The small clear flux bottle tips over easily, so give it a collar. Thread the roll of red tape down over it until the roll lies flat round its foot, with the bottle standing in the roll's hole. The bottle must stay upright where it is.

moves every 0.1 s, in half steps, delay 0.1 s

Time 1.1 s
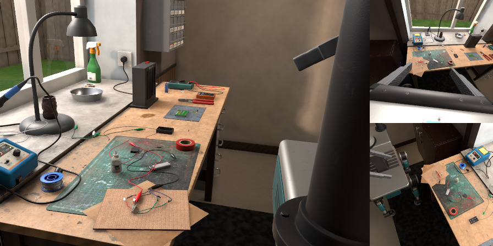C520 R556524405426556537546503589128e581412337

hold
R494506511500502500500
R485514527499504497500
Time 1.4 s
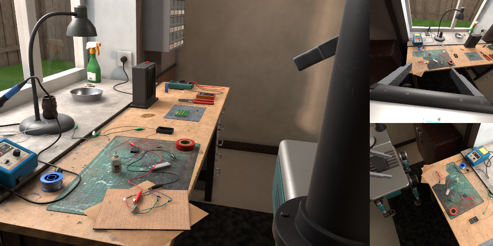C520 R556524405426556537546503589128e581412337

R469528551495508496500
R457540574494512494500
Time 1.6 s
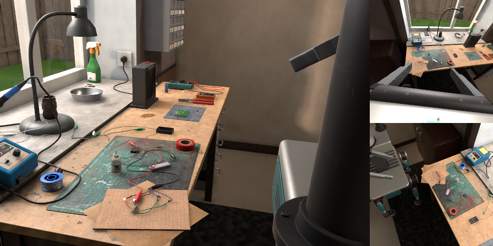C520 R555526408426556537547503588128e581412338

R448550590490516491500
R442556601489520488500
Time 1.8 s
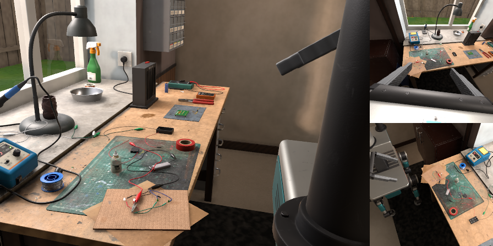C520 R551529414429558539550504586128e581413342

R441558605489522488500
R440558607489524488500
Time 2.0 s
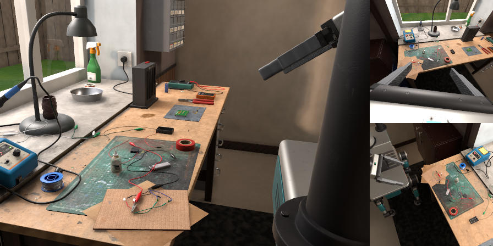C520 R546534423433562540555506583128e580415347

R440560607487526487500
R440560607486528485497
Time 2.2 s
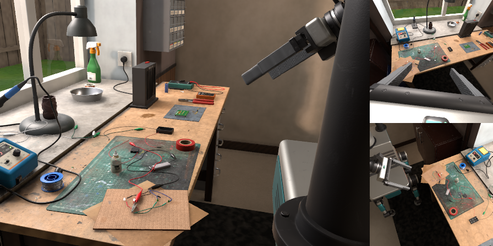C520 R541539432438566542561507579128e579418353

R440560609486530485500
R440558609487530483490
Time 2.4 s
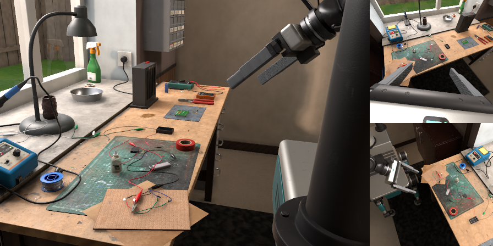C520 R536544441444570544567507574125e576420359

R440558607486530485500
R440558607486530485490
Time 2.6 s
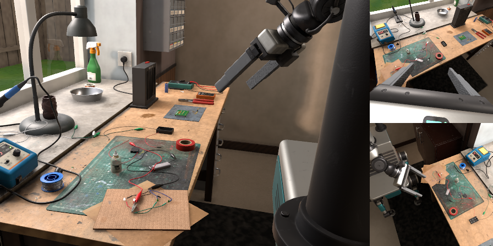C520 R531549450451575545573507568115e573424365

R443560606488530486500
R444562608488530484490
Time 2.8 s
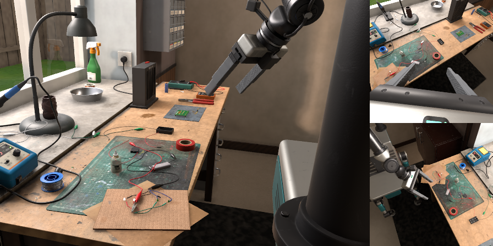C520 R526555459458579545579507561105e568428372

R443564606488528486500
R443566606488526486490
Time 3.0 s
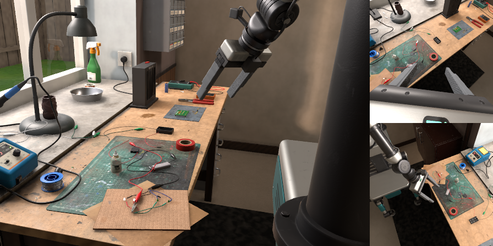C520 R521560468465582545584506554095e560434377

R444568602488526486500
R445572598490524486491
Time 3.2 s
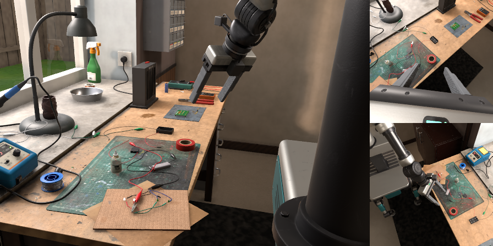C520 R516566476471585544588506547085e547442382

R447578592492522487500
R452586585494520487500
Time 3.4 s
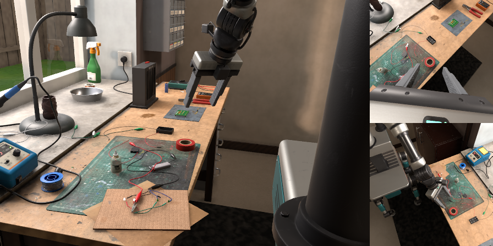C520 R511572485477588542591504541076e534453384

R458590571495514490500
R466590552
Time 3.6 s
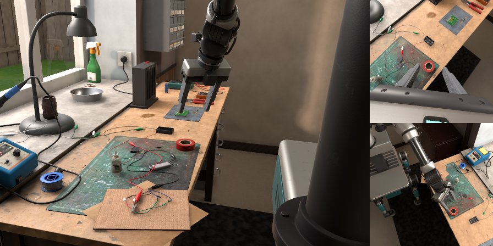C520 R507580492483590541593502536076e525466387

R478580535499504497500
R489566520
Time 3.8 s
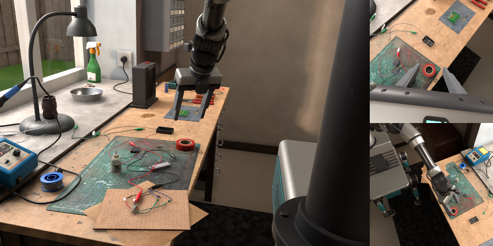C520 R504587496485590540594500534076e522478390

R497544510
hold
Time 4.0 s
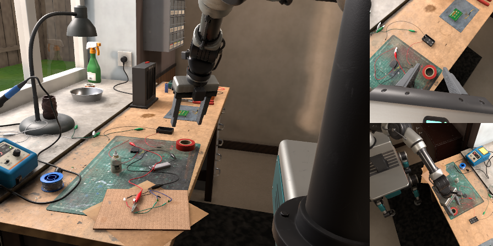C520 R504593497486591540594500533076e522486392

hold
hold
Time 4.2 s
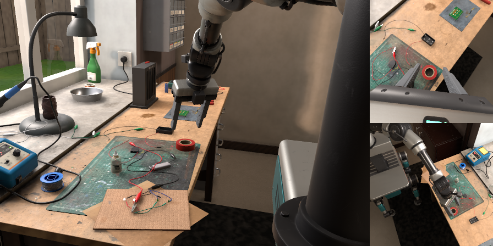C520 R504594498485590540594500533076e522488392

R500504500
R499516496
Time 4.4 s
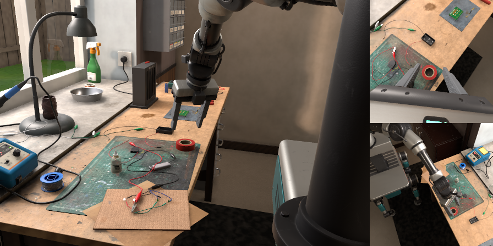C520 R504594498485590540594500533076e523488392

R499532491
R499548489
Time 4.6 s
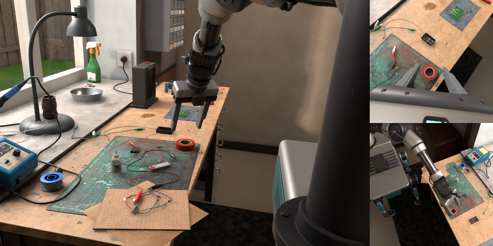C520 R504596497485590540594500533076e522488392

R497558489
R498556493
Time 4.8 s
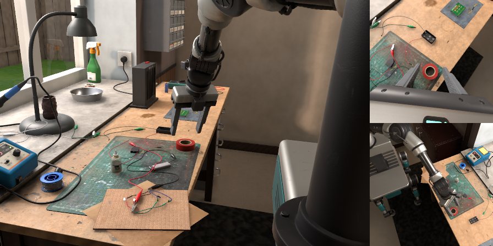C520 R503600496486590540594500533076e522490392

R499552496
R500538500
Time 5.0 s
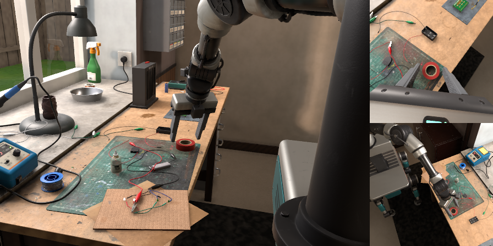C520 R503605496486590540594500533076e523493393

R500528500
R498516499
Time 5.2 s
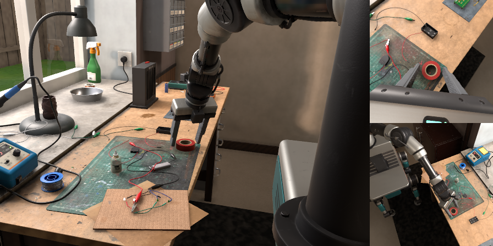C520 R503608496486590540594500533076e523496393

hold
R500502500
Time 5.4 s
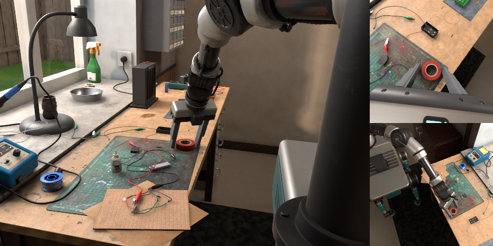C520 R503610496486590540594500533076e523498393

R500500500500500500460
R500500500500500500460
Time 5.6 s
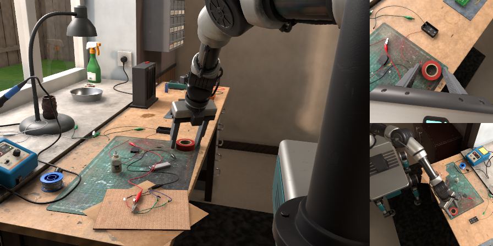C520 R503610495485590540594500533076e523498393

R500500500500500500460
R500500500500500500490
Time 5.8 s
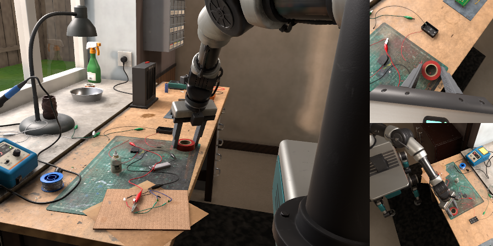C520 R503610496486590540594500533060e523498393

R500500500500500500490
R500500500500500500490
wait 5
R500480500
R498456499
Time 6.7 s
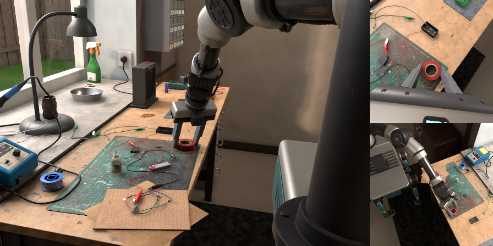C520 R503610495486590540594500533060e523498393

R493422496500498500500
R484402484500494500500
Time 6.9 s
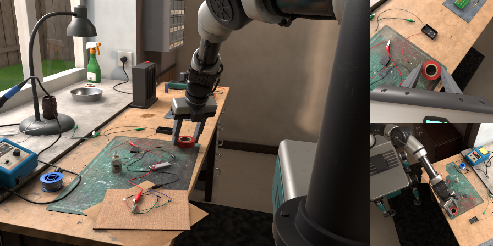C520 R503606496485590541594500533060e523495393

R461398464500490500500
R439408441500484500500
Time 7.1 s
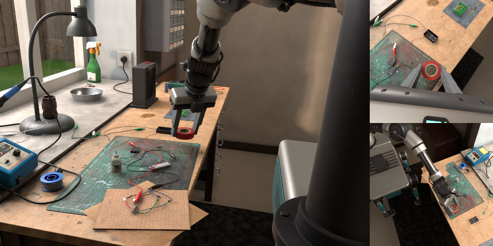C520 R502597494484590541594500535060e522488392

R418432421499480497500
R409454412499476497500
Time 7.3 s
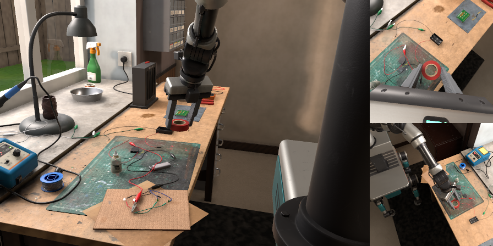C520 R496589489482590540592500539060e519479388

R400476405498476499500
R397490404500476500500
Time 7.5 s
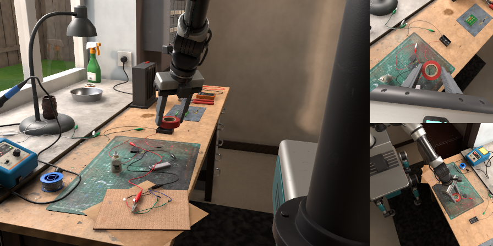C520 R488586481480590539589500546060e516472384

R397498402500476500500e462466450
R397500404500476500500e462474450
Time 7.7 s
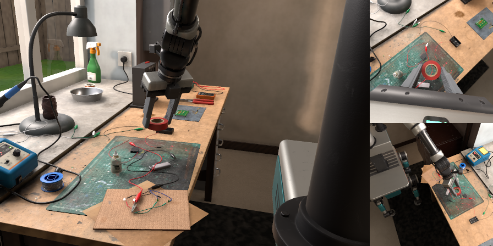C520 R479585473478590537585500552060e513468380

R400502407497478501500
R406506413497484501500
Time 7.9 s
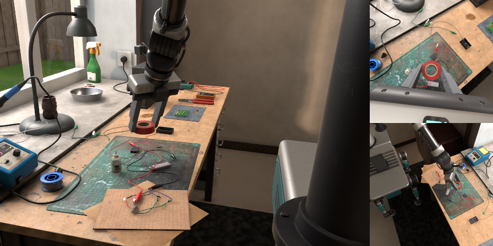C520 R470585465475590536582500558060e510466375

R421512424498490499500
R435518439
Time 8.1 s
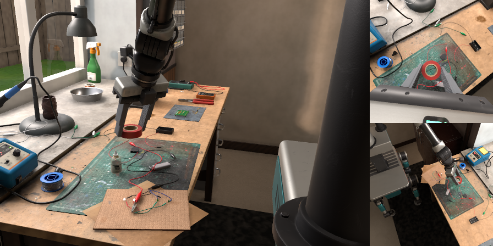C520 R463585458473590534579500562060e507465372

R460524460500498500500
R480526479
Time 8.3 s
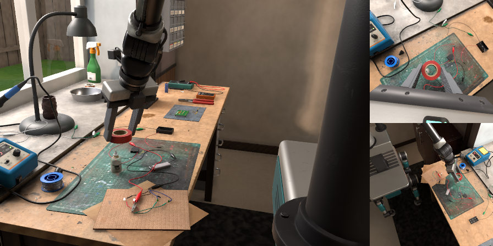C520 R457587452473590533578500563060e503465368

R492520491
hold
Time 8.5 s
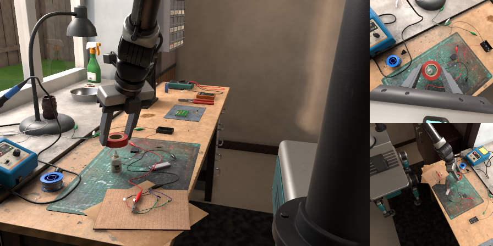C520 R456589451473590533578500563060e502466367

hold
hold
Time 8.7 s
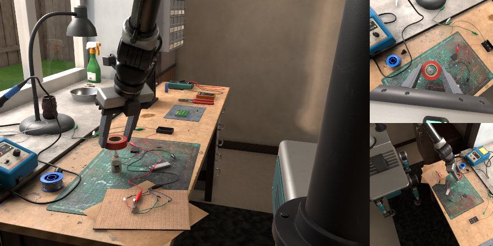C520 R456590451473590533578500563060e502467367

hold
R500516500
R499530497
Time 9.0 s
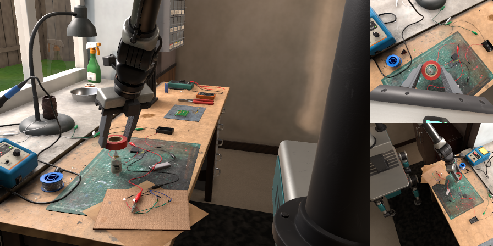C520 R456590451473590533578500563060e502467367

R499544497
R499546497502500501500
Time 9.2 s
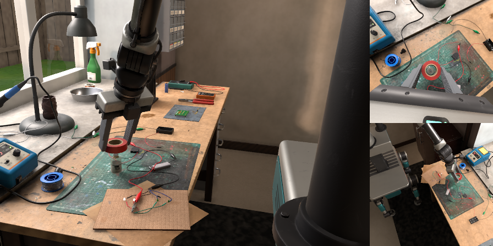C520 R455593450473590533578500563060e501468368

R500548500
R500546500
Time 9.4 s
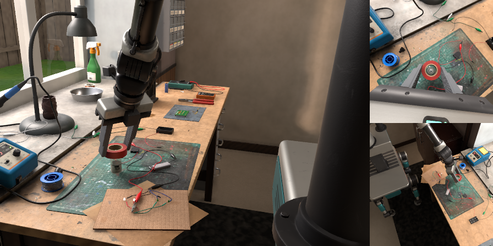C520 R455597450473590534578500563060e501471369

R500542500
R500540500
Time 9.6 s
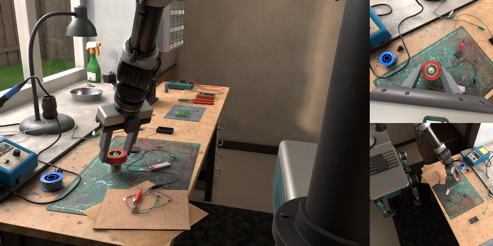C520 R455601450473590534578500563060e501473370

R500538500
R502538501
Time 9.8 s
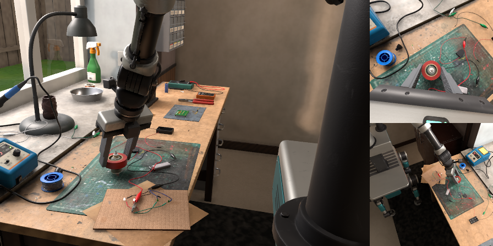C520 R455605450473590534578500563060e501476372

R500530500
R500524500
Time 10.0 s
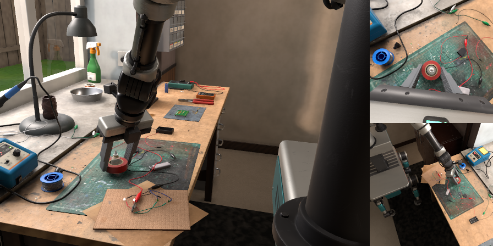C520 R456608450473590534578500563060e501478373

R498512499
hold
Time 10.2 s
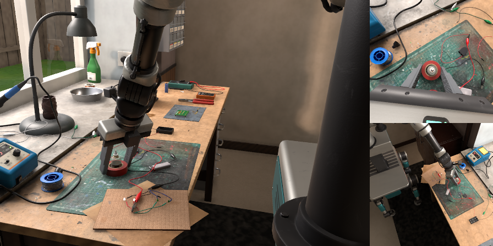C520 R455610450473590534578500563060e502480373

hold
hold
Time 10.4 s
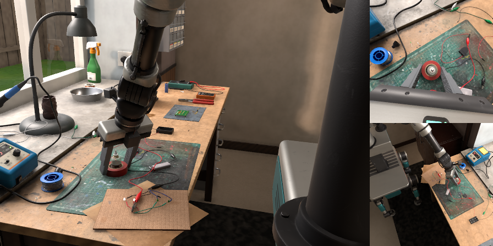C520 R455610450473590534578500563060e502481373

hold
R500502500500500500516
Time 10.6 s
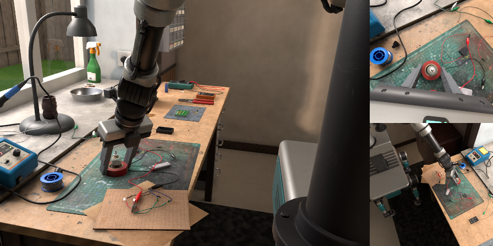C520 R455610450473590534578500563060e502481373

hold
hold
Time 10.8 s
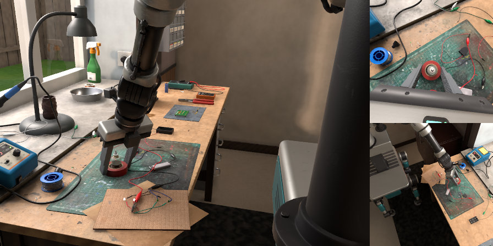C520 R455610450473590534578500563060e502481373

hold
hold
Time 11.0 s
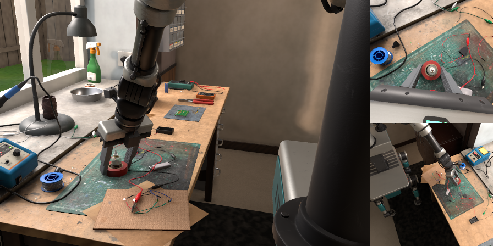C520 R455610450473590534578500563060e502481373

hold
R502502501
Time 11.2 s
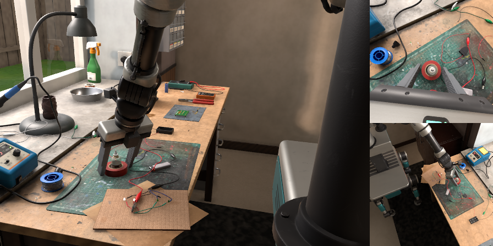C520 R455610450473590534578500563076e502481373

R502502501
R502496501
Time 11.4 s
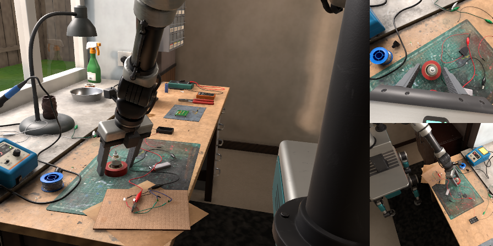C520 R455610450473590534578500563076e502481373

R500480500
R503460499500500500507
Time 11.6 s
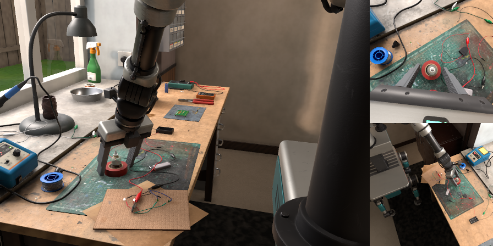C520 R456610450473590534578500563076e502480374

R504434493
R511418485500500500538
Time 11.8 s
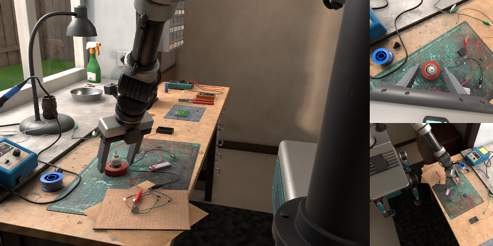C520 R456606450473590534578500563076e502478373

R522408471
R529408463498500499540
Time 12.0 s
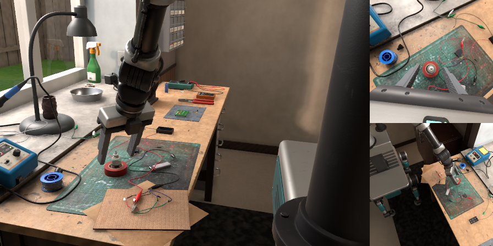C520 R457599449473590534578500563076e502472371

R532416460498500499540
R528432465498500499537
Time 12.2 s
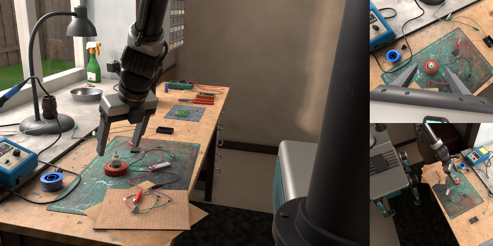C520 R459591446472590534578500563101e504464369

R522448471
R515464480
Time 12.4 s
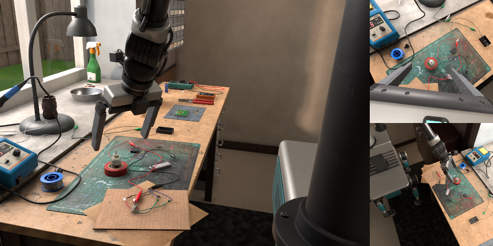C520 R462585443472590534578500563128e507457366

R510480489
R504492495
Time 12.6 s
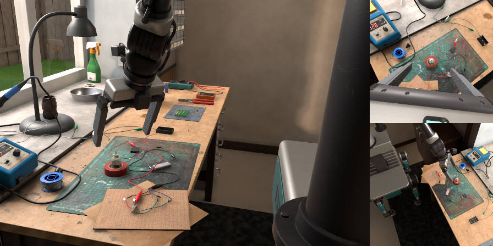C520 R463582441473590534578500563128e508453364

hold
hold
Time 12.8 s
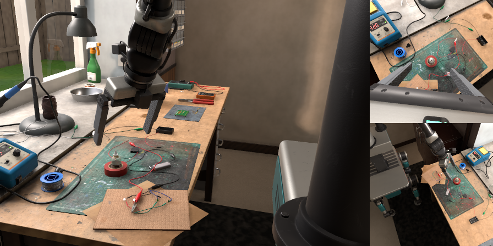C520 R463581441473590534578500563128e508452364

R500500500
hold
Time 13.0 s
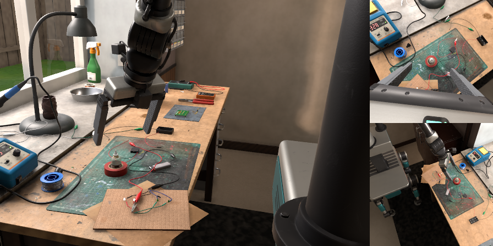C520 R463581440473590533578500563128e508452364

hold
hold
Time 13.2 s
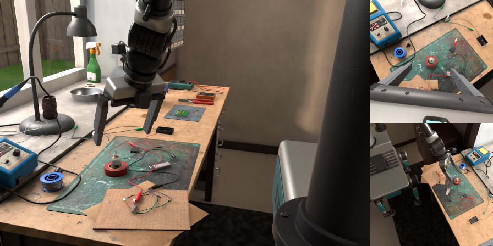C520 R463581440473590533578500563128e508452364

hold
hold
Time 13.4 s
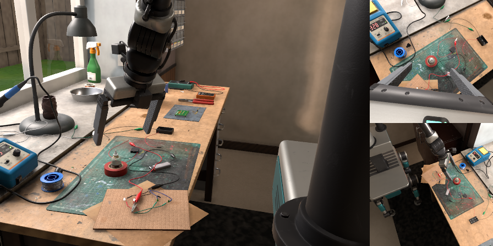C520 R463581441473590533578500563128e508452364

hold
hold
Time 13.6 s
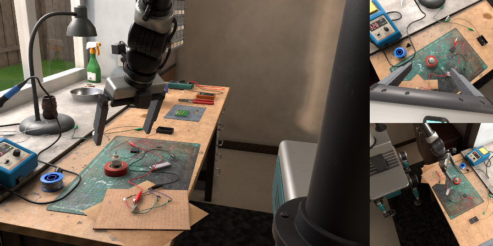C520 R463581441473590533578500563128e508452364

done
